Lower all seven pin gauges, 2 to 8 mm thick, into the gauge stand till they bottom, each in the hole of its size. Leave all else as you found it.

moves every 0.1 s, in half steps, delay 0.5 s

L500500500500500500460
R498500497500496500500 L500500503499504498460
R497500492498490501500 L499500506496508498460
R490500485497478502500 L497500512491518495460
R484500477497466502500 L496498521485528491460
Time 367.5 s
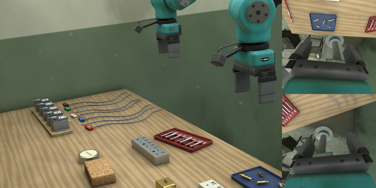C516 R516576640499600500470500595094 L559578502500600500469500595094

R479506468494456502500 L494502528478540489460
R476508460494450502500 L493504533473552486460
R470512452495448504500 L491508540471558482467
R468514446494448505500 L488512546469560484500
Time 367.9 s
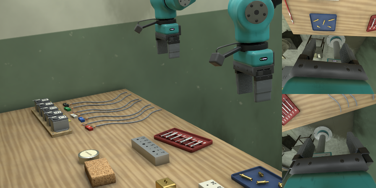C516 R515576638498600499461500592094 L559578503502600497476504597062

R466516445492448503500 L486520550469560484500
R465520443492448503500 L485526555468562482500
R465522443494448505500 L483530559469560484500
R465520443494448505500 L483534565469560484500
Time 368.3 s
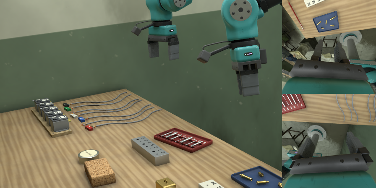C516 R509578630498600495430502572094 L557579511508597476515523596026

R466522445494448502500 L479540567468562482500
R469522448492448503500 L478542569469562484500
R472520456494452505500 L481544569469560484500
R476518463495458504500 L479546570469562484500
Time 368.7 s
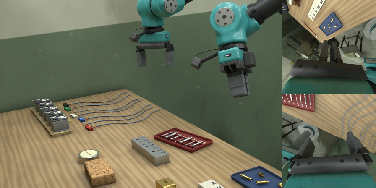C516 R502582617498599489408503539094 L554584523502587451559539571011

R483516475497470502500 L479548567469562484500
R489514483497482502500 L479548567469562484500
R495510491498492501500 L480548565469560484500
R500508497 L482548561469562484500
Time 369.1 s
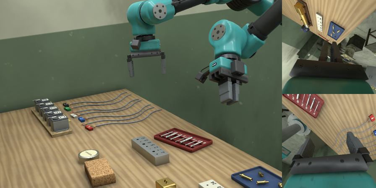C516 R495586606501599484400501500094 L549593538485573433588541525011

R500504500 L482546555471560482500
R498500501500500500500 L483542549472556484500
L487540541474550487500
R500500500 L491538533481540489500
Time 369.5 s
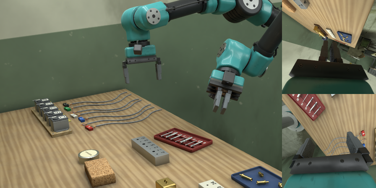C516 R492589602503599483401500484094 L545603553461560430592529473011

L493532523487526493500
L494526512492514496500
L497518502499506498500
L499512498500502500500
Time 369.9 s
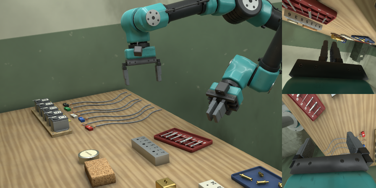C516 R492590602503599483401500484094 L542613565439551440573507432011

L500506500
hold
hold
hold
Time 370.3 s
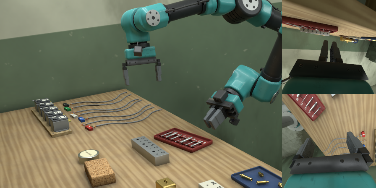C516 R492590602503599483401500484094 L541619568433550445564500423011

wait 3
L487504490
L475508481
L471514477
L473518478
L476520483
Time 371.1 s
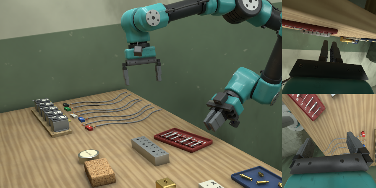C516 R492590602503599483401500484094 L541619568433550445563500423011

L482518487
L488516489
L495512494
L498506497
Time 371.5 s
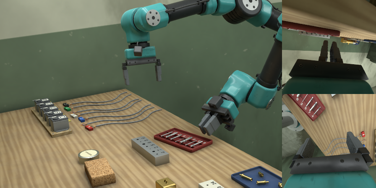C516 R492590602503599483401500484094 L535622564433550445564500423011

L497504500
hold
hold
L502500499500500500489
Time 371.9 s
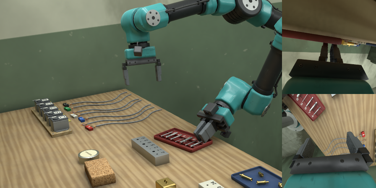C516 R492590602503599483401500484094 L532626561433550445563500423011

hold
hold
hold
hold
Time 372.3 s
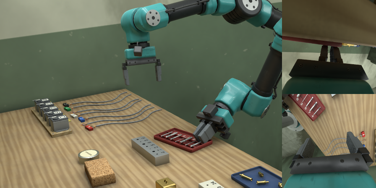C516 R492590602503599483401500484094 L531626561433550445563500423011

hold
L498472501
L497446500503498500500
L492442499511492501500
L483452498521484501500
L476458496534474501500
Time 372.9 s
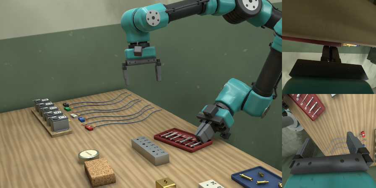C516 R492590602503599483401500484094 L532626561433550445563500423004

L468464495545464502500
L461474496551458503500
L455478498555454502500
L449482500557454501500
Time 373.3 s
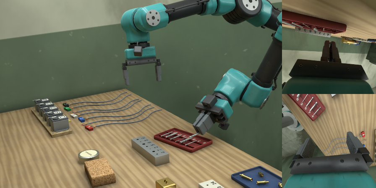C516 R492590602503599483401500484094 L530616561435553445567505426004

L447488501555454502500
L446494502554454503500
L444498504557454504500
L445502505557454504500
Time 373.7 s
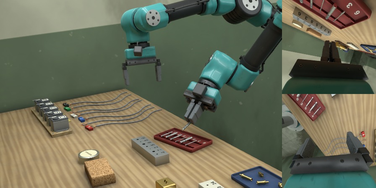C516 R492590602503599483401500484094 L523609560449571451584528453004

L444504506557454504500
L448508508557454504500
L449508507557454504500
L453510509557454504500
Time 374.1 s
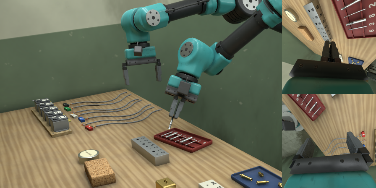C516 R492590602503599483401500484094 L510607560462588470592540500004

L457512511557456504500
L466512509548462503500
L473512508538470503500
L482510507527480502500
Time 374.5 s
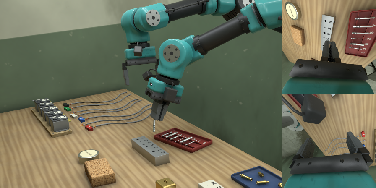C516 R492590602503599483401500484094 L498608562466594497582531548004

L490512500516490500500
L494508499506496501500
L498506501
hold
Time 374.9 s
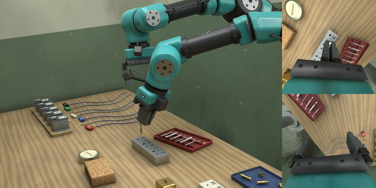C516 R492590602503599483401500484094 L490611564461589522562508578004

hold
hold
hold
hold
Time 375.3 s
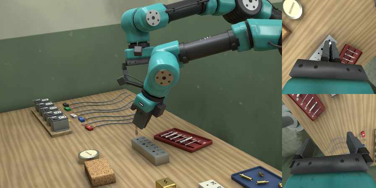C516 R492590602503599483401500484094 L488613565458587528556500583004

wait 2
L501500502
L502500506503500500500
L501504504
L501508502
L500512500
L500510500
L500512500
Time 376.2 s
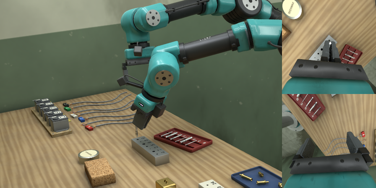C516 R492590602503599483401500484094 L488613565458587528556500583004

L500510500
L500508500
hold
hold
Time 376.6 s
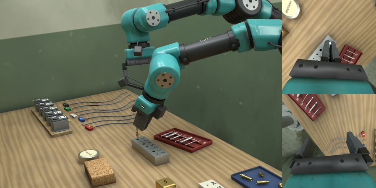C516 R492590602503599483401500484094 L488615566458586529556499583004

L500506500
L500512500497500500500
L500516500
L500514500
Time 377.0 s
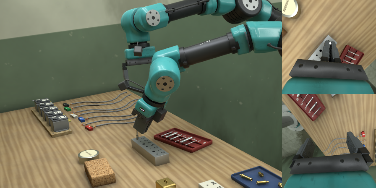C516 R492590602503599483401500484094 L488617566458586529556499583004

L500514500
L500510500
hold
hold
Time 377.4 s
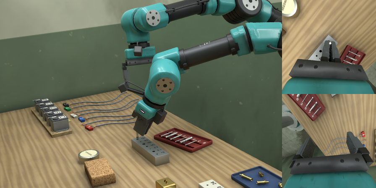C516 R492590602503599483401500484094 L488619566459587528556500583004

L500502500500500500510
L500502500500500500507
hold
hold
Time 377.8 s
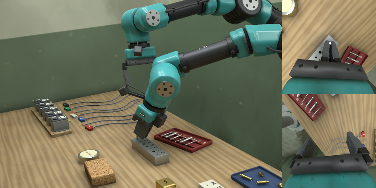C516 R492590602503599483401500484094 L488621566458587528556500583004

hold
hold
L500488500
L503478500497502500500
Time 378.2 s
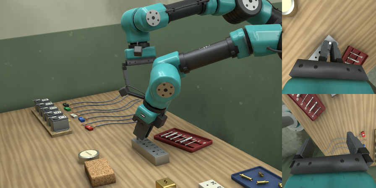C516 R492590602503599483401500484094 L488621566458587528556500583011

L510476500489508499500
L517482499479516499503
L527484499468528498500
L534484498456536496495
L544486501446542497500
L551486503443546496500
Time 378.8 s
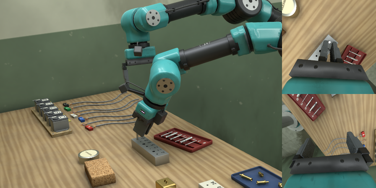C516 R492590602503599483401500484094 L489617566459588526558503582011

L555488502443546496500
L561490505442546498500
L563494509443544496500
L563496511443544496500
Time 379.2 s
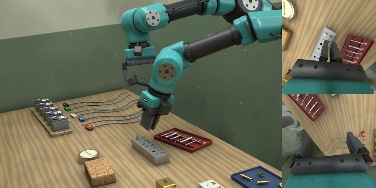C516 R492590602503599483401500484094 L497614566465593506577525559008

L564502510445546498500
L566506512443548496500
L560508514443546496500
L555510515445544498500
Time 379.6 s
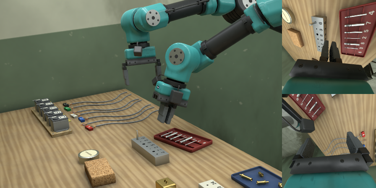C516 R492590602503599483401500484094 L510612567464591478591539514008

L551514513445546498500
L544514514446544497500
L538516513452538497500
L530516512463530499500
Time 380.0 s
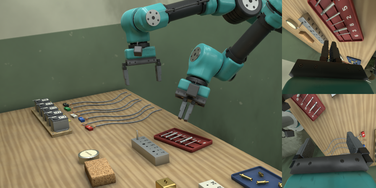C516 R492590602503599483401500484094 L524612569454577455588533465008

L521516507476520499500
L511514504486512498500
L504510499
L502506499
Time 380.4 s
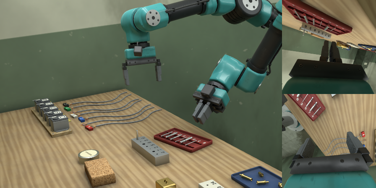C516 R492590602503599483401500484094 L534615572438557445571510430008

L500504500500500500500
hold
hold
hold
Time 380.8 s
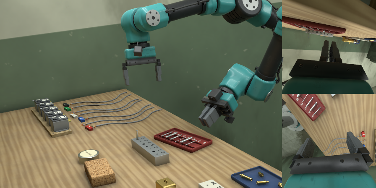C516 R492590602503599483401500484094 L538618573433550445563500422008

hold
L487504490
L475510479
L470516475
L470518475
L475522479
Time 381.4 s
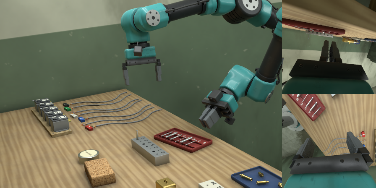C516 R492590602503599483401500484094 L538619573433550445563500422008

L482522484
L487518490
L493512495
L498508497
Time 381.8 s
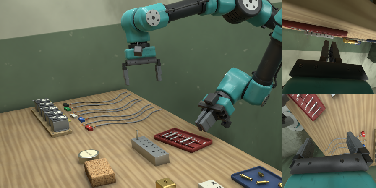C516 R492590602503599483401500484094 L532621569433551445563500422008

L499504498
hold
L500500500498500501492
hold
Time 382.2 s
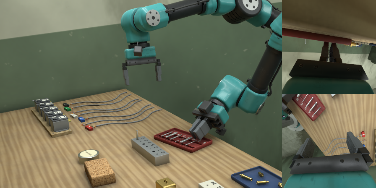C516 R492590602503599483401500484094 L528625566433550445563500422008

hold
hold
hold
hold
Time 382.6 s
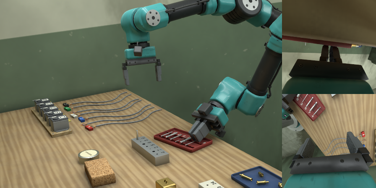C516 R492590602503599483401500484094 L528626566433550445563500422006

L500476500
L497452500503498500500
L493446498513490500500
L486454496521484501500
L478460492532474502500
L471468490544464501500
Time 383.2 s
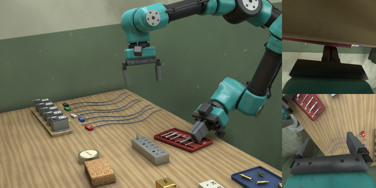C516 R492590602503599483401500484094 L528626566433550445563500422001

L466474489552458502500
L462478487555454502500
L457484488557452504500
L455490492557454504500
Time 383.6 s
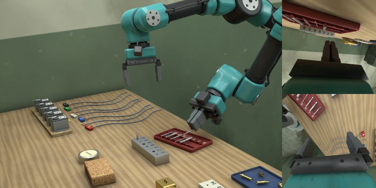C516 R492590602503599483401500484094 L526615565438556446570509429003

L453496492557454504500
L453498492557454504500
L452504495555454502500
L452504495557454501500
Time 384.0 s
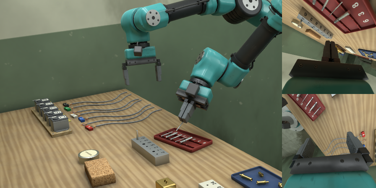C516 R492590602503599483401500484094 L518609562453576454588532464001

L453508496558454502500
L458508498557454504500
L461510503557454504500
L467512503554458503500
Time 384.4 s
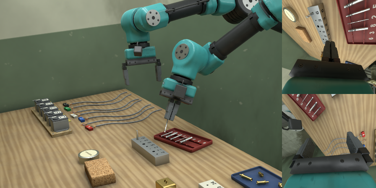C516 R492590602503599483401500484094 L507609560464590476591540513001

L471514502548462503500
L477512503538470503500
L484510500524480501500
L493510501513490500500
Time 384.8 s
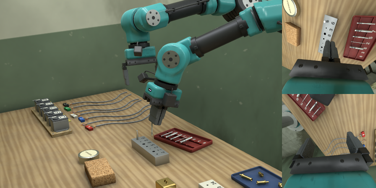C516 R492590602503599483401500484094 L497610560465594505577525558001

L497508500506496501500
hold
L500502500
L500502500500500500500
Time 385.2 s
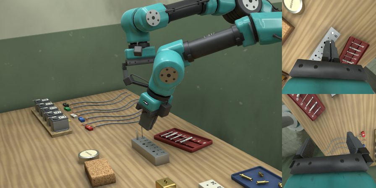C516 R492590602503599483401500484094 L491613561460588525558503581001

hold
L500500500
hold
hold
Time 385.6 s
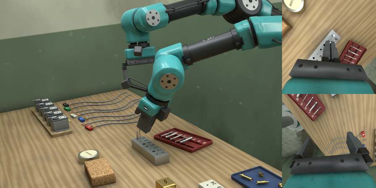C516 R492590602503599483401500484094 L491614561459587527556500583001

hold
L500500500499500498500
L500500500496500495500
L500504500
L500506500
L500508500
L500508500
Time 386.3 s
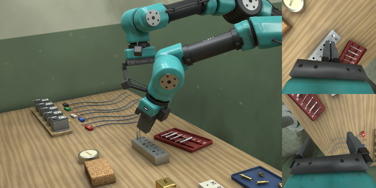C516 R492590602503599483401500484094 L491614561459587527556500583001

hold
L500502500
hold
hold
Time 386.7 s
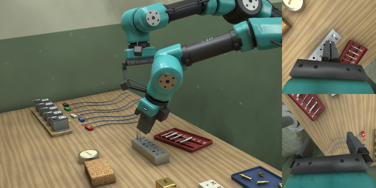C516 R492590602503599483401500484094 L491615561461588526556500583001

L500506500
L500512500499500498500
L500518500
L500518500
L500514500
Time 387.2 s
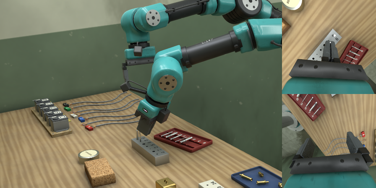C516 R492590602503599483401500484094 L491616561461588526556500583001

L500510500
L500506500
L500504500
hold
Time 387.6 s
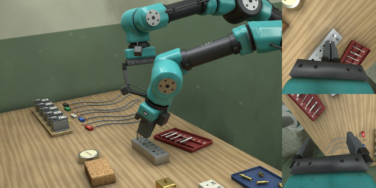C516 R492590602503599483401500484094 L491620561461589526556500583001

hold
L500500500
hold
hold
hold
L500500500500500500512
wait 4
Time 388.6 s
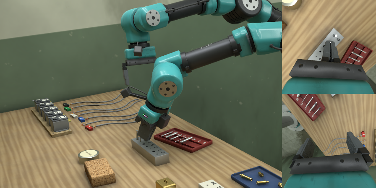C516 R492590602503599483401500484094 L491621561461588526556500583001

hold
L500492500
L503482500497502500500
L508478501489508499500
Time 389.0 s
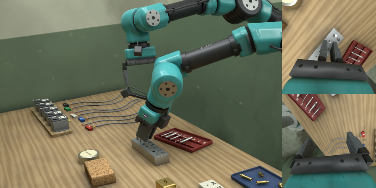C516 R492590602503599483401500484094 L491621561461588526556500583013

L514480502480516498500
L522484505468528498500
L531486506456538496500
L539484510449542497500
L544488511445544498500
L549488517445546498500
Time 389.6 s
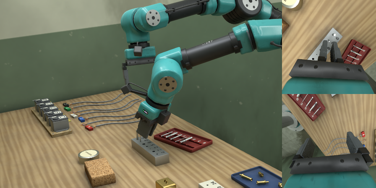C516 R492590602503599483401500484094 L492617561463590522559505580013

L552490517446546497500
L555492520443548496500
L556498522443546496500
L556502525445546498500
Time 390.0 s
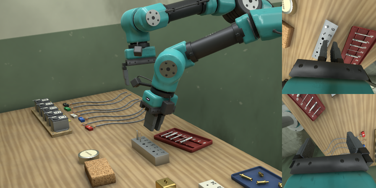C516 R492590602503599483401500484094 L499614562468595500579527554013

L556504525445546498500
L553508525443546496500
L549510523446546497500
L544512524446546497500
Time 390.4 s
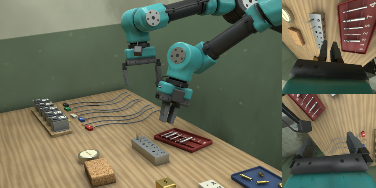C516 R492590602503599483401500484094 L511612566465589472592539508013

L540514524446544497500
L535518521453540496500
L525516516465532497500
L517516509476520499500
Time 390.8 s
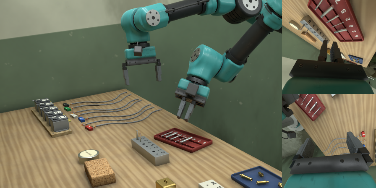C516 R492590602503599483401500484094 L523613572452573452587530460013

L509514505487510500500
L504510502494504499500
L500506500
hold
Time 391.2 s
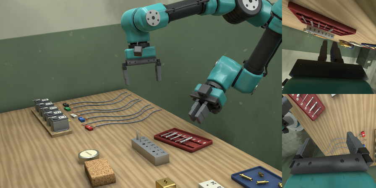C516 R492590602503599483401500484094 L532616576437555445569507428013

L500502500
hold
hold
hold
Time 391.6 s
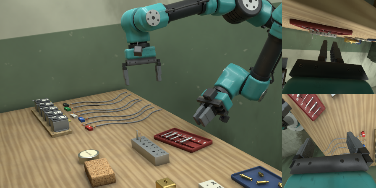C516 R492590602503599483401500484094 L534619577433550445563500423013

L487504490
L475510479
L470516475
L471518477
L475520479
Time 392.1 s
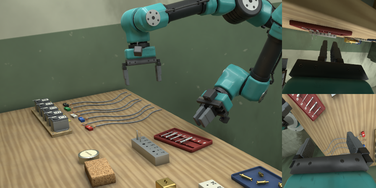C516 R492590602503599483401500484094 L534619577433550445564500423013

L482522484
L488520489
L493514495
L497506500
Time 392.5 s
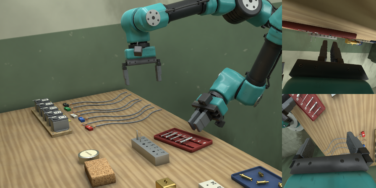C516 R492590602503599483401500484094 L528622573434551445564500423013

L499504498
hold
L500500500498500501487
hold
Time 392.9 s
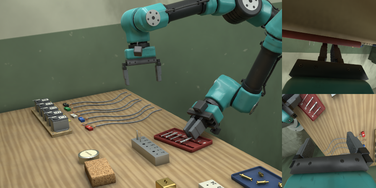C516 R492590602503599483401500484094 L525626570433551445564500423013

hold
hold
hold
hold
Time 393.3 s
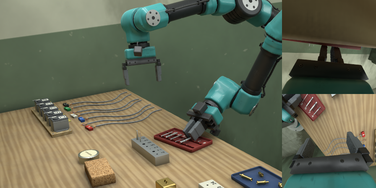C516 R492590602503599483401500484094 L525626570433550445564500423013

L500476500
L499450498503498500500
L493444495513492500500
L488450492521484501500
L482460487534474501500
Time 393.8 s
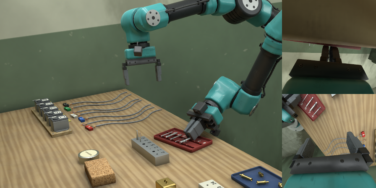C516 R492590602503599483401500484094 L525626570433550445564500423006

L476468483545464502500
L469472481551458503500
L465476479554454503500
L465484479555454502500
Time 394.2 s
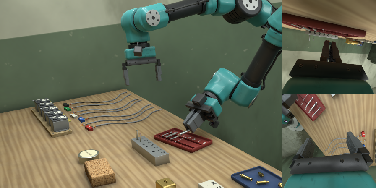C516 R492590602503599483401500484094 L524617569435553445567505426006

L463490479557454504500
L458494480557454504500
L458500480555454502500
L458502482558454502500
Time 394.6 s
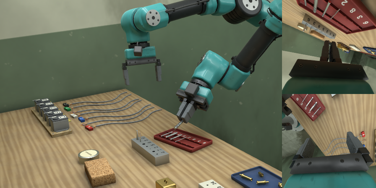C516 R492590602503599483401500484094 L518610565449571451584528453006

L459504484557454504500
L463506486555454502500
L464510487558454502500
L465510492557454504500
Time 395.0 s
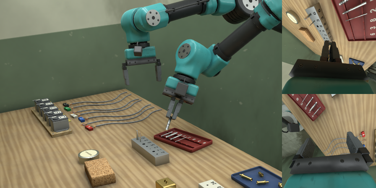C516 R492590602503599483401500484094 L509608561462587470592540500006

L469512494555456502500
L476512496548464503500
L481514495538470503500
L486512498525480503500
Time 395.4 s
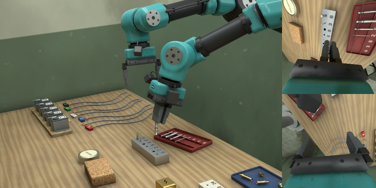C516 R492590602503599483401500484094 L500609557466594497582531548006

L492510499514488502500
L497504500
L500506500
hold
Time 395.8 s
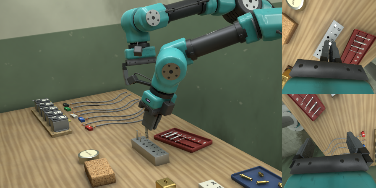C516 R492590602503599483401500484094 L494612556461589522562507578006

hold
hold
hold
hold
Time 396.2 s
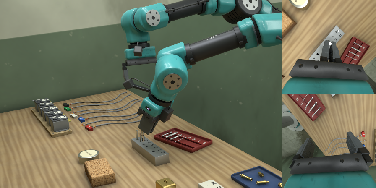C516 R492590602503599483401500484094 L492614556458587527555500583006

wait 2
L500500500500500497500
L498500501501500494500
L498504501
L500510500
L500510500
L500510500
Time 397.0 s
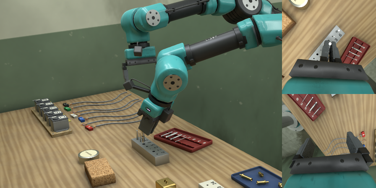C516 R492590602503599483401500484094 L492614556459587527556500583006

hold
hold
hold
L500506500
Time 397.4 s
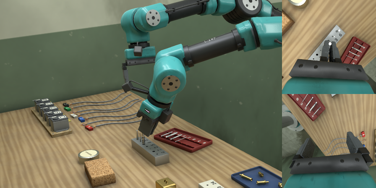C516 R492590602503599483401500484094 L492616556461588527556499583006

L500512500498500501500
L500516500
L500516500
L500516500
L500512500
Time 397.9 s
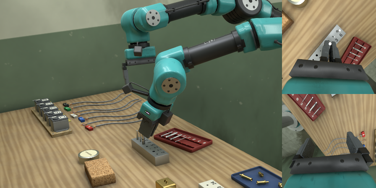C516 R492590602503599483401500484094 L492616556461588527556499583006

hold
hold
L500504500500500500510
L500504500500500500507
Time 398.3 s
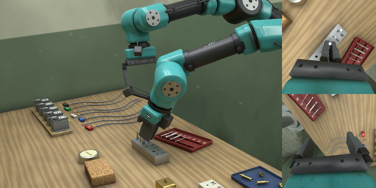C516 R492590602503599483401500484094 L492620556460588527556500583007

L500502500
hold
hold
hold
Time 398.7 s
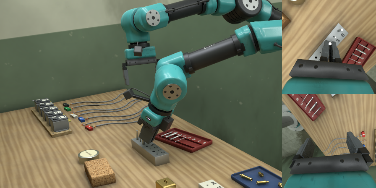C516 R492590602503599483401500484094 L492621556460587527556500583007

L500486500
L501472502497502500500
L505470503489508499500
L512476506480516498497
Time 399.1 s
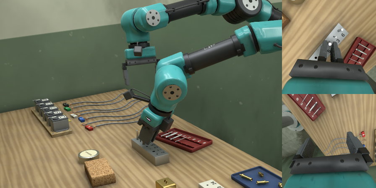C516 R492590602503599483401500484094 L492621556460588527556500583014

L520478512468528498500
L525480516455538498500
L529484520449542497500
L536486525445544498500
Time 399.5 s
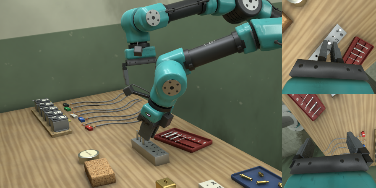C516 R492590602503599483401500484094 L493617556461589525558503582014

L539488530443546496500
L542490533443546496500
L543494538445546498500
L544496539445546498500
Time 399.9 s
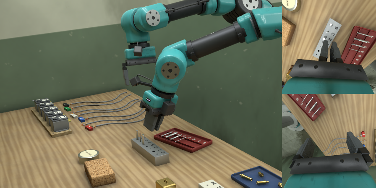C516 R492590602503599483401500484094 L498612560467594506577524559011

L544502539443544496500
L544506542445546498500
L542510540445546498500
L541514542443546496500
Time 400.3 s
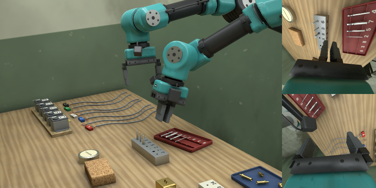C516 R492590602503599483401500484094 L508610567465591477591539514011

L534516537446546497500
L533518535448546498500
L526520530453538499500
L520520525463530499500
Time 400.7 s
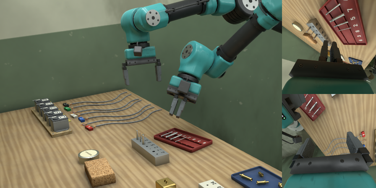C516 R492590602503599483401500484094 L518611576454576454588532466011

L514518517476520499500
L509516508487510500500
L502512503494504499500
L500508500
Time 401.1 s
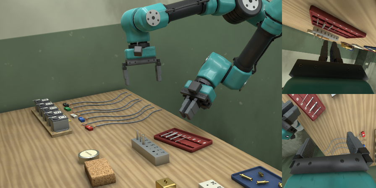C516 R492590602503599483401500484094 L525615584438556445571510430011

hold
L500502500
hold
hold
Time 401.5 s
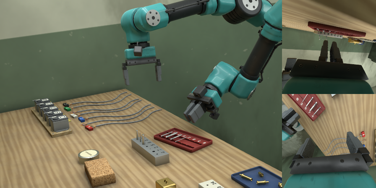C516 R492590602503599483401500484094 L527618586433550445563500423011

hold
L488504489
L475510479
L469516474
L470518475
L477520480
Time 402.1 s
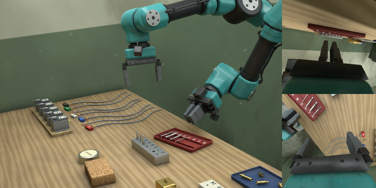C516 R492590602503599483401500484094 L527619586433550445563500423011

L483522485
L487518490
L492512493
L495508497
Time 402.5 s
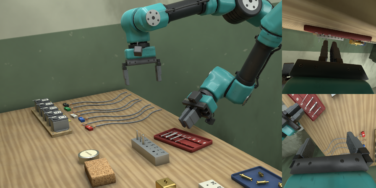C516 R492590602503599483401500484094 L521622581433550445564500423011

L499504498
hold
hold
L500500500500500500489
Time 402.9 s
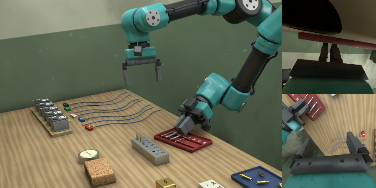C516 R492590602503599483401500484094 L518626579433550445563500423011

hold
hold
hold
hold
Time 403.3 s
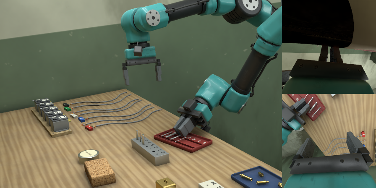C516 R492590602503599483401500484094 L518626578433550445563500423011

hold
L499474498
L499450498503498500500
L495446494511492501500
L490454487521484501500
L487458480534472501500
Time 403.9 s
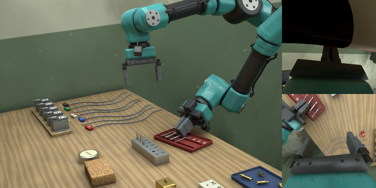C516 R492590602503599483401500484094 L518626578433550445563500423004

L484466474544464501500
L479472468551458503500
L477480465554456503500
L476486463555454502500
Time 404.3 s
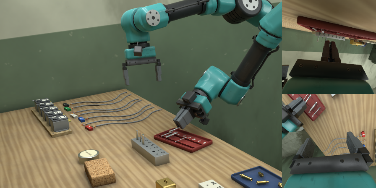C516 R492590602503599483401500484094 L517617577435553445567505426004

L473490460558454502500
L472494461557454504500
L470498462557454504500
L473502466555454502500
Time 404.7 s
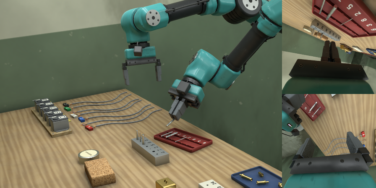C516 R492590602503599483401500484094 L513610571449571451584528453004

L473504466555454502500
L472506468558454502500
L473508473559454504500
L478512479557456504500
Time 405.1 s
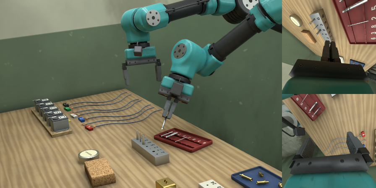C516 R492590602503599483401500484094 L507608563462588470592540500004

L479512481554456503500
L482512484548462503500
L486512488538470503500
L492512493524480501500
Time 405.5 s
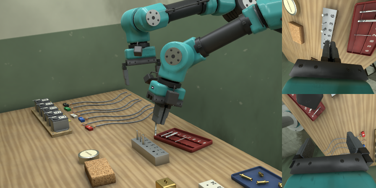C516 R492590602503599483401500484094 L501609555466594498582531548004

L495510497513490500500
L498506497506496501500
L500506500
hold
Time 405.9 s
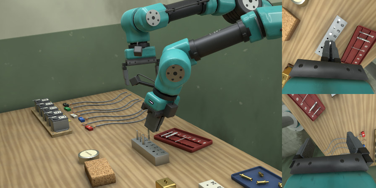C516 R492590602503599483401500484094 L496612552460589523561507579004

hold
hold
hold
hold
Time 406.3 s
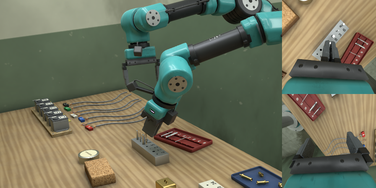C516 R492590602503599483401500484094 L495614551458586528555500583004

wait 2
L500500500499500498500
L500500500498500497500
L500504500
L500508500
L500510500
L500508500
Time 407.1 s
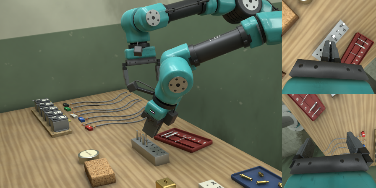C516 R492590602503599483401500484094 L495614551458587527555500583004

L500506500
hold
hold
hold
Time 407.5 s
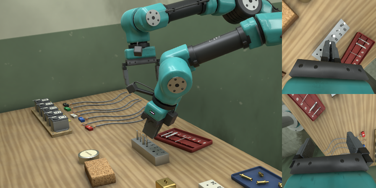C516 R492590602503599483401500484094 L495615551459587527555501583004

L500506500
L500512500502500499500
L500516500
L500518500
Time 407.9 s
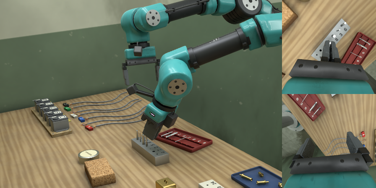C516 R492590602503599483401500484094 L495616551459587527555501583004

L500514500
L500510500
hold
L500502500
hold
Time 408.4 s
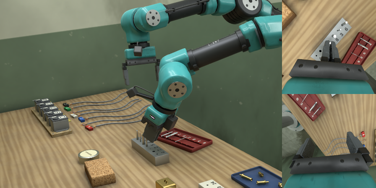C516 R492590602503599483401500484094 L495619551460587527555500583004

hold
L500502500500500500510
L500502500500500500507
hold
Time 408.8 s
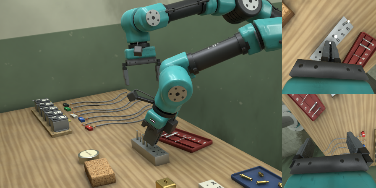C516 R492590602503599483401500484094 L495621551459587527555500583004

hold
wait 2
L500486500
L501472502497502500500
L507470505489508499500
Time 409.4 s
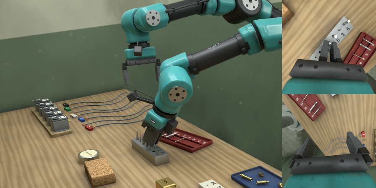C516 R492590602503599483401500484094 L495621551459587527555500583011

L513476507480516498503
L520480512468528498500
L525482516455536498500
L530482522448542498495
L536484525443546496500
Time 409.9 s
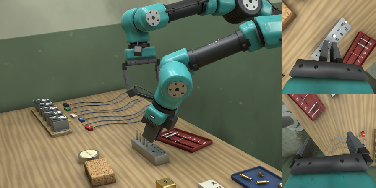C516 R492590602503599483401500484094 L496616551460588525558503582011

L541488532443546496500
L543490535443546496500
L544494536443546496500
L545498541445546498500
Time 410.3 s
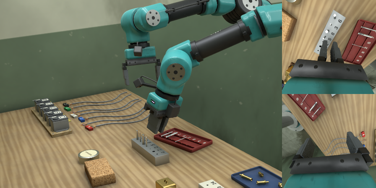C516 R492590602503599483401500484094 L501612555466594506576524560008

L546502542443546496500
L544506542443546496500
L542510543445546498500
L541514542445546498500
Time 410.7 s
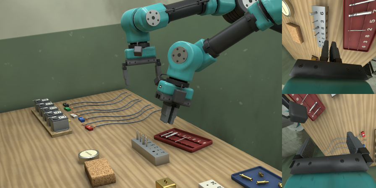C516 R492590602503599483401500484094 L511610562465591477591539515007

L537518540445546498500
L533518538446544497500
L528518532453538496500
L523520525462532497500
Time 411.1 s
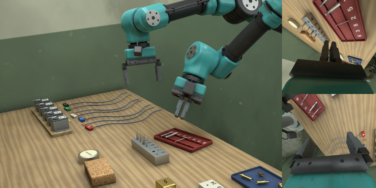C516 R492590602503599483401500484094 L521611571454576454588533466007

L514520514476522499500
L506518508487512500500
L502512503
L501508502
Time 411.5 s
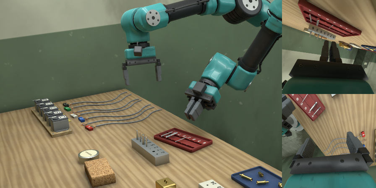C516 R492590602503599483401500484094 L529615580439557445571510431007

L500504500500500500500
hold
hold
hold
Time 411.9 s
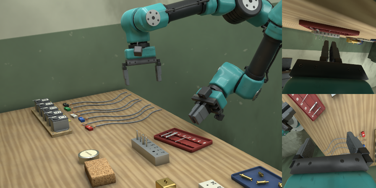C516 R492590602503599483401500484094 L531618582433550445563500423007

hold
L487504490
L475510479
L470516472
L472518474
L475520479
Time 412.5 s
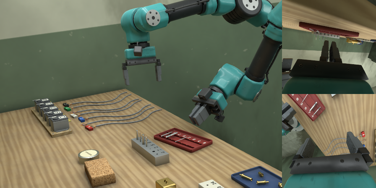C516 R492590602503599483401500484094 L531619582433550445563500423007

L480522485
L488516492
L493512495
L498508497
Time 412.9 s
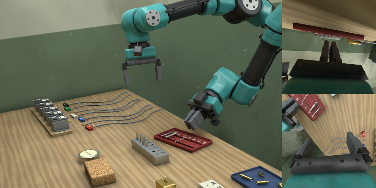C516 R492590602503599483401500484094 L525622577433550445563500423007

L499504498
hold
L499502498500500500493
hold
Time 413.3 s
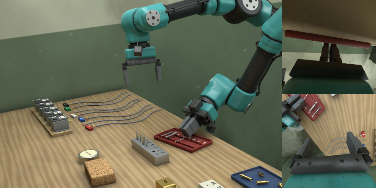C516 R492590602503599483401500484094 L522625575433550445563500423007

L500500500
hold
hold
hold
L500476500
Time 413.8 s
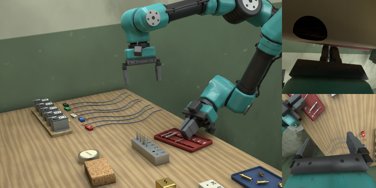C516 R492590602503599483401500484094 L521626574433550445563500423002

L499452498503498500500
L495446494511492501500
L490452487520484502500
L485460478532472502500
L483470472544464501500
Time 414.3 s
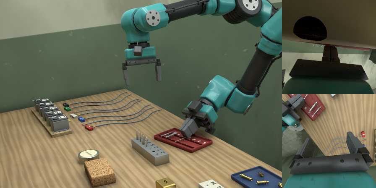C516 R492590602503599483401500484094 L521624574433550445563500423000

L479474468552458502500
L477478465555456502500
L475486462555456502500
L472490458557454504500
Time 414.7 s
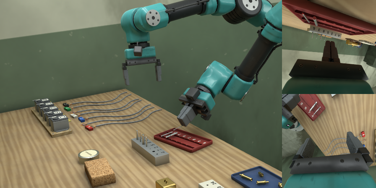C516 R492590602503599483401500484094 L519614571439558446573513432000

L470496460558452502500
L470500462558454502500
L470502462557454504500
L473504466555454502500
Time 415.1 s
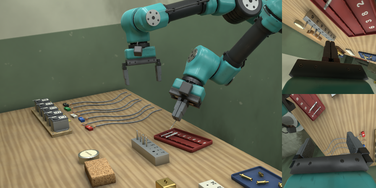C516 R492590602503599483401500484094 L514609563455578457589535469000

L474508470555454502500
L474508470557454504500
L476510476557456504500
L478512479555456502500
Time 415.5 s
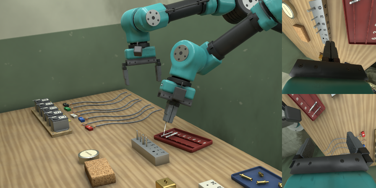C516 R492590602503599483401500484094 L507609555464591480590539519000

L483514485550462501500
L486512488540470502500
L491512492524480501500
L495510497513490500500
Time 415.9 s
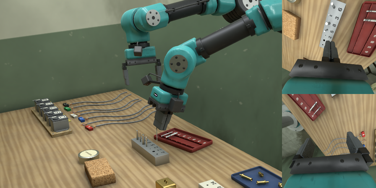C516 R492590602503599483401500484094 L501611548464593509575523562001

L498506497506496501500
hold
L501502502500500500500
hold
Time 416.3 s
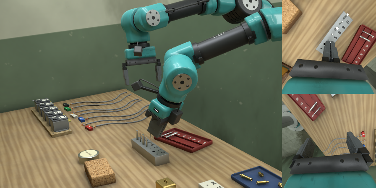C516 R492590602503599483401500484094 L498614546459587526557502582001

L500500500
hold
hold
hold
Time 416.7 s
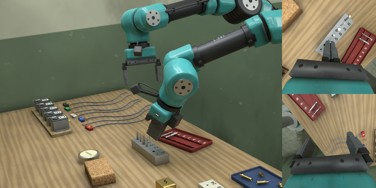C516 R492590602503599483401500484094 L498615546459587528556500583001

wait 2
L497500500502500499500
L497502500
L500508500
L500508500
L500508500
L500506500
hold
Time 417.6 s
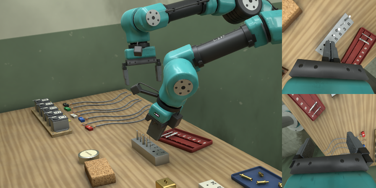C516 R492590602503599483401500484094 L498614546459587528556499583001

L500500500
hold
L500500500
L500506500
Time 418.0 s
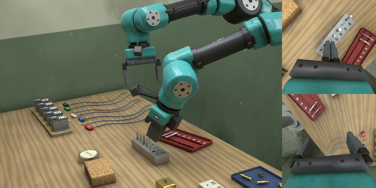C516 R492590602503599483401500484094 L498616546459587528556499583001

L500512500497500500500
L500516500
L500516500
L500514500
L500510500
L500506500
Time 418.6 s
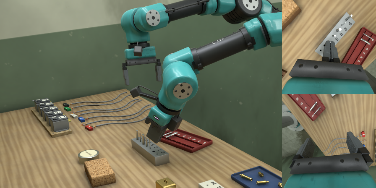C516 R492590602503599483401500484094 L498617546459587528556499583000

hold
hold
L500504500500500500511
hold
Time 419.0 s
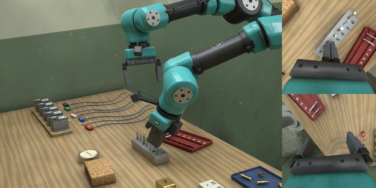C516 R492590602503599483401500484094 L498621546459587527556500583001

hold
hold
hold
hold
L500486500
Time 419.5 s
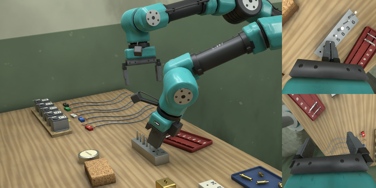C516 R492590602503599483401500484094 L498621546459587527556500583008

L501472502497502500500
L505470506489508499500
L509476511480516498500
L513480520468528498500
L518482526455538498500
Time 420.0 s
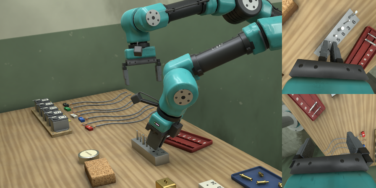C516 R492590602503599483401500484094 L498620546459587527556500583012

L523482535446542497500
L525486538445544498500
L529488546443546496500
L531490552443544496500
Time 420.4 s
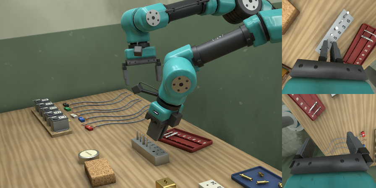C516 R492590602503599483401500484094 L500615548463591519566511575012

L532492556445544498500
L533496558443546496500
L533502561443546496500
L533506561445546498500
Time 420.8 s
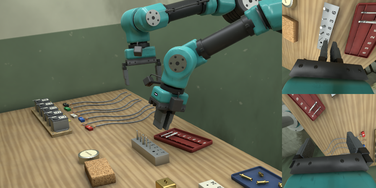C516 R492590602503599483401500484094 L505611556467594491586534538012

L532512559445546498500
L529514556445546498500
L525516554443546496500
L524518550446544497500
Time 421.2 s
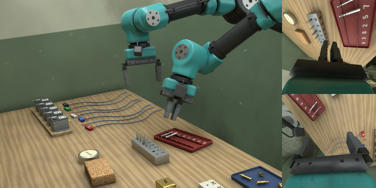C516 R492590602503599483401500484094 L513610569461585465592538490012

L520520545453538499500
L516520533462532500500
L509518521476522499500
L506516511486512498500
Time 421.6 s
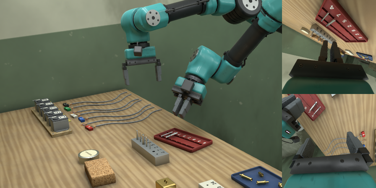C516 R492590602503599483401500484094 L520613582446566448581522445012

L504512505
L501508502
hold
L499502498
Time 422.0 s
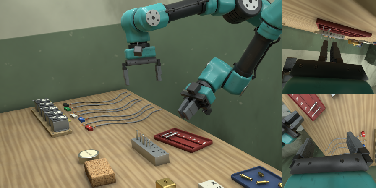C516 R492590602503599483401500484094 L523617590434551445565502424012

hold
hold
hold
L487504490
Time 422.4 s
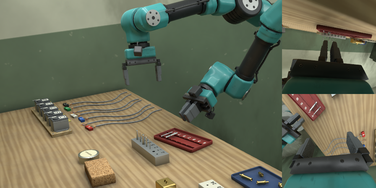C516 R492590602503599483401500484094 L524619590433550445563500422012

L475510479
L470516472
L470518475
L474522480
L482522487
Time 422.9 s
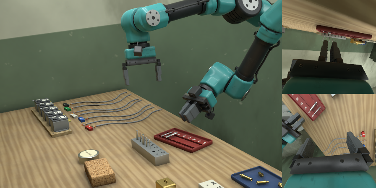C516 R492590602503599483401500484094 L523619590433550445563500422012

L488518492
L494512492
L496508495
L499504498
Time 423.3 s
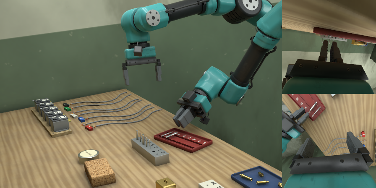C516 R492590602503599483401500484094 L517623584433550445563500423012

hold
L500502500500500500488
hold
hold
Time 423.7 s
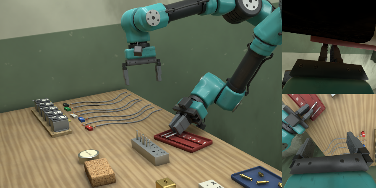C516 R492590602503599483401500484094 L514626582433550445563500423012

hold
hold
hold
L500474500
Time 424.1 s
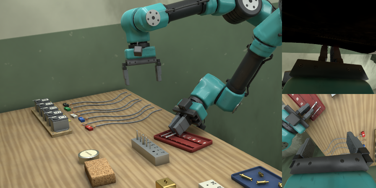C516 R492590602503599483401500484094 L514626582433550445563500423007

L499450498503498500500
L495442491511492501500
L495452481521482501500
L492458471532472502500
L489468463544464501500
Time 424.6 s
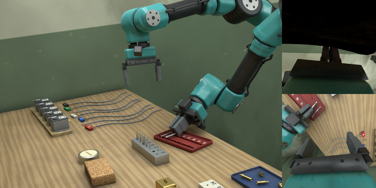C516 R492590602503599483401500484094 L514625582433550445563500423006

L485474456552458502500
L484478451555456502500
L485484448555456502500
L484488444557454504500
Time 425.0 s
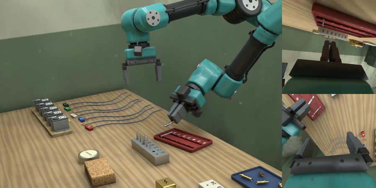C516 R492590602503599483401500484094 L513614578439558446573513432006

L482494442557452504500
L481498444557452504500
L482502445555454502500
L483504447555456502500
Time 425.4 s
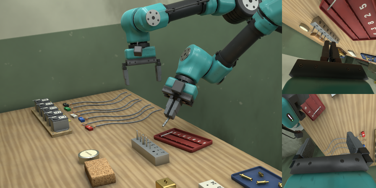C516 R492590602503599483401500484094 L510609568455578457589534469006

L484506451557456504500
L484508457558454502500
L486510463557454501500
L488512469555456502500
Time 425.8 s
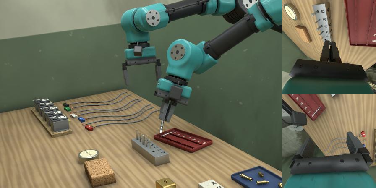C516 R492590602503599483401500484094 L505608555464591480590539519006

L490514475547464504500
L491512479538470503500
L494510487527480502500
L497510492514490502500
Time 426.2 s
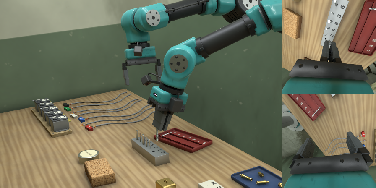C516 R492590602503599483401500484094 L502610546465593509574522563006

L499508498504496499500
L500506500
L500502500500500500500
hold
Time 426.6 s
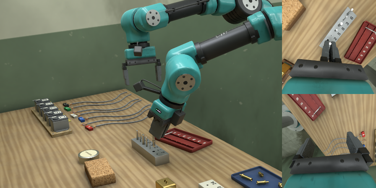C516 R492590602503599483401500484094 L500613541459587527557502582006

hold
hold
hold
hold
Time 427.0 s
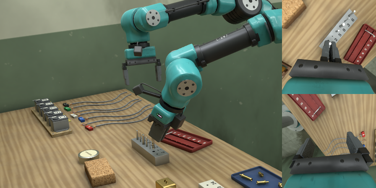C516 R492590602503599483401500484094 L500614541459587528556500583006

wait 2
L498500501500500497500
L498504501
L498510501
L500512500
L500510500
hold
L500502500
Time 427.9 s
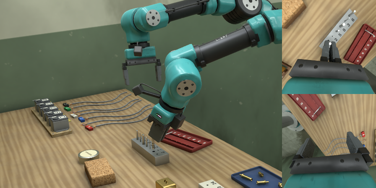C516 R492590602503599483401500484094 L499614541460587528556499583006

hold
hold
L500508500
L500514500497500500500
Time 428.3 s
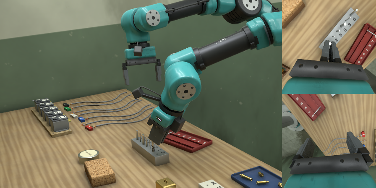C516 R492590602503599483401500484094 L499616541460587528556499583006

L500516500
L500516500
L500516500
L500512500
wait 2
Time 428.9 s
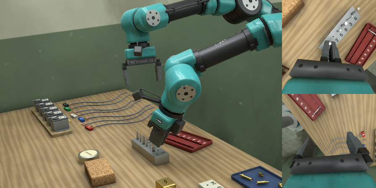C516 R492590602503599483401500484094 L499618541460587527556500583006

L500504500499500498510
L500504500500500500506
hold
hold
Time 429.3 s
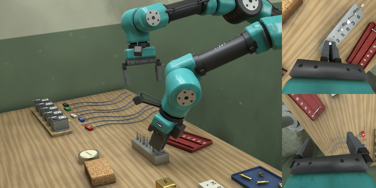C516 R492590602503599483401500484094 L499621541459587527556500583006

hold
hold
L500484500
L501468502497502500500
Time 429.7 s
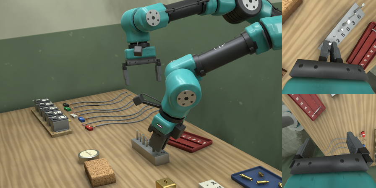C516 R492590602503599483401500484094 L499621541459587527556500583012

L505464509489508499500
L507470515480516498503
L511472524468528498500
L515478532455538498495
L518482542446542497500
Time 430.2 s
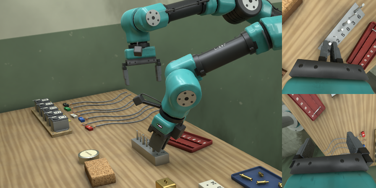C516 R492590602503599483401500484094 L499619541459587527556500583012

L519484549443544496500
L522486559443546496500
L524488563445546498500
L527490566445546498500
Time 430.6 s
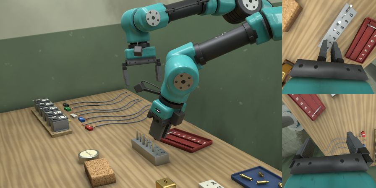C516 R492590602503599483401500484094 L502612545464592516569515571015

L528496570442548498500
L525502570445546498500
L524508573445546498500
L525514570445546498500
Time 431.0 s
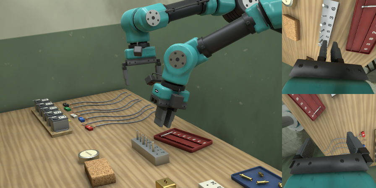C516 R492590602503599483401500484094 L506609556467594488587535533013

L525518570443546496500
L521522565443546496500
L518522558446544497500
L515524547453538499500
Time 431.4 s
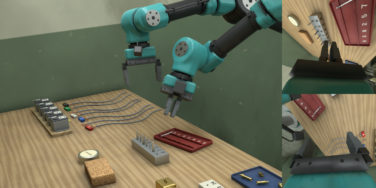C516 R492590602503599483401500484094 L512608572459583462591538484009

L514524540463532499500
L510522525476520499500
L504518515487510500500
L501514504
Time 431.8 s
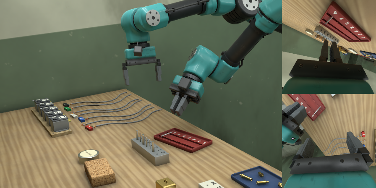C516 R492590602503599483401500484094 L517612586444564447578518440009

L500510500500502500500
hold
L500502500500500500500
hold
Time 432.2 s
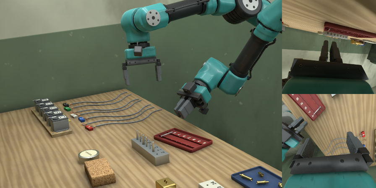C516 R492590602503599483401500484094 L520617594434551445564501423009

hold
hold
L488504489
L475510479
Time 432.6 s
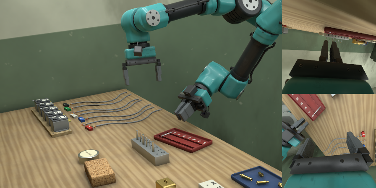C516 R492590602503599483401500484094 L520619594433550445563500422009

L469516474
L470516475
L475520479
L482520487
L487518490
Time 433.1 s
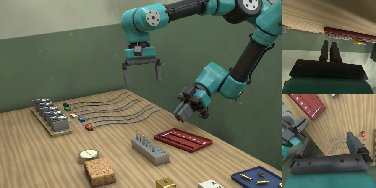C516 R492590602503599483401500484094 L517620592433550445563500423009

L494512492
L498508497
hold
hold
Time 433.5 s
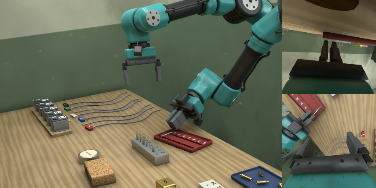C516 R492590602503599483401500484094 L512624588433550445563500423009

L500500500500500500491
hold
hold
hold
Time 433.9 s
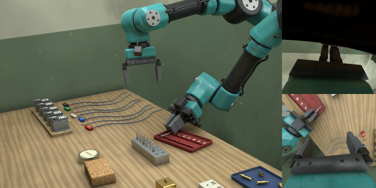C516 R492590602503599483401500484094 L511626587433550445563500423009

hold
hold
L500476500
L499452498503498500500
L497444490510490500500
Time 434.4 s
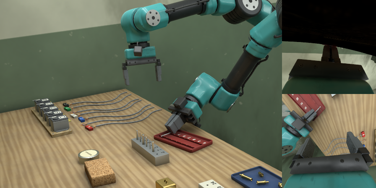C516 R492590602503599483401500484094 L511626587433550445563500423003

L495452478521482501500
L495460465532472502500
L495468455542464502500
L493474447552458502500
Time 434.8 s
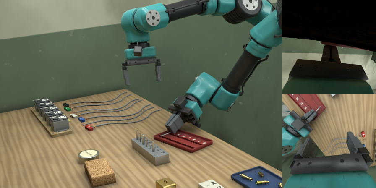C516 R492590602503599483401500484094 L511623586433550445563500423003

L491480441557456504500
L490486436557454504500
L491490433557454504500
L489494432555454502500
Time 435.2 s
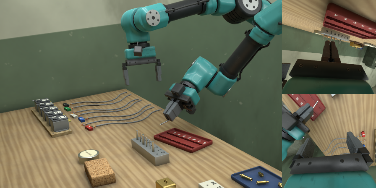C516 R492590602503599483401500484094 L510613581442560446575515436003

L489498432557454501500
L491502433557454504500
L490504436557456504500
L491506441558454502500
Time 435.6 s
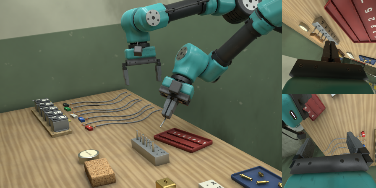C516 R492590602503599483401500484094 L508609569455578457589535470003

L492508445558454502500
L493510452555456502500
L492512458554456503500
L494512469547462504500
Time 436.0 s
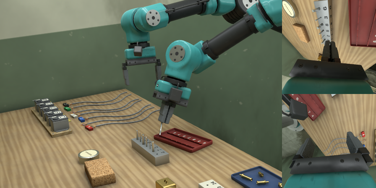C516 R492590602503599483401500484094 L505609553465592483589538525003

L494514474540470502500
L496512482527480502500
L498510491513490500500
L500506497
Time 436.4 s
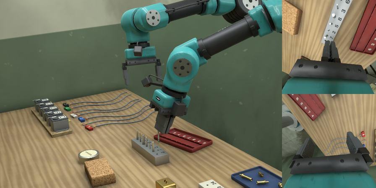C516 R492590602503599483401500484094 L503611541464592512572519567003

L502506499
L502502499500500500500
hold
hold
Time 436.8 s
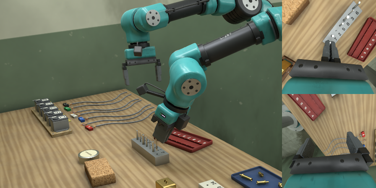C516 R492590602503599483401500484094 L502613536458587527556501583003

hold
hold
hold
hold
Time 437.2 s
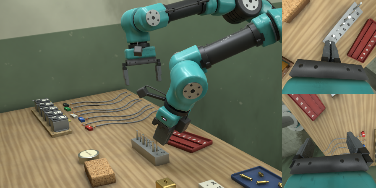C516 R492590602503599483401500484094 L502614536459587528556500583003

hold
L500500500498500501500
L500504500
L500508500
L500510500
L500508500
hold
L500502500
hold
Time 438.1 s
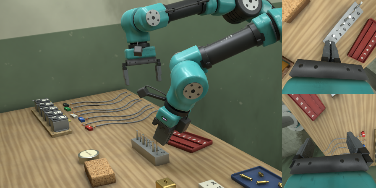C516 R492590602503599483401500484094 L502615536458587527556501583003

hold
L500506500
L500512500500500497500
L500516500
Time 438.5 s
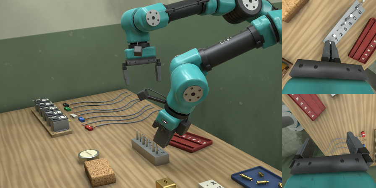C516 R492590602503599483401500484094 L502617536458587527556501583003

L500518500
L500516500
L500512500
hold
hold
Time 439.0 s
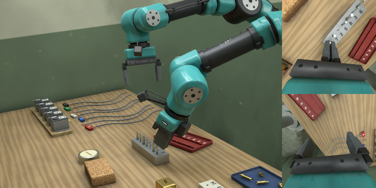C516 R492590602503599483401500484094 L502618536459587527556500583003

L500504500500500500510
L500504500500500500507
hold
hold
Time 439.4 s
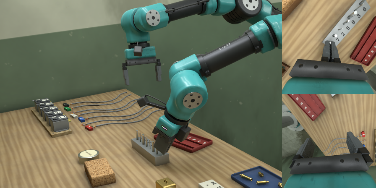C516 R492590602503599483401500484094 L502621536459587527556500583003

hold
hold
L500488500
L502474499
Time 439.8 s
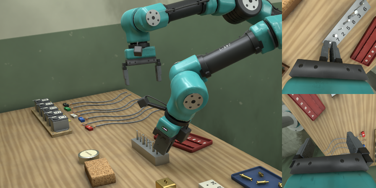C516 R492590602503599483401500484094 L502621536459587527556500583009

L505456496
L511448494500500500536
L518438488
L526436482
L532442479
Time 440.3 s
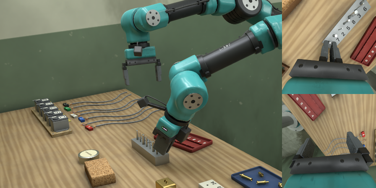C516 R492590602503599483401500484094 L502619536459587527556500583009

L532452479
L526466482
L516480488
L508492494
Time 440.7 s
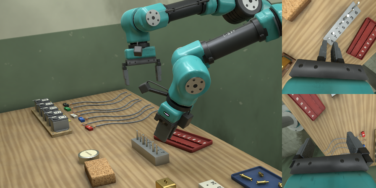C516 R492590602503599483401500484094 L505607534458587527555500583025

hold
hold
L500500500
hold
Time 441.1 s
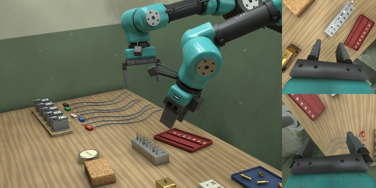C516 R492590602503599483401500484094 L512598530459587527555500583045

hold
hold
hold
hold
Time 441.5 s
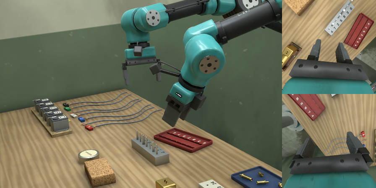C516 R492590602503599483401500484094 L512597529459587527556500583045

hold
hold
hold
hold
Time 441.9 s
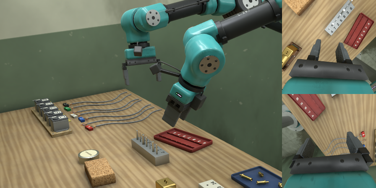C516 R492590602503599483401500484094 L512597529459587527556500583045

hold
hold
hold
hold
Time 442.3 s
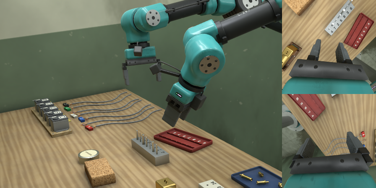C516 R492590602503599483401500484094 L512597529459587527556500583045

done
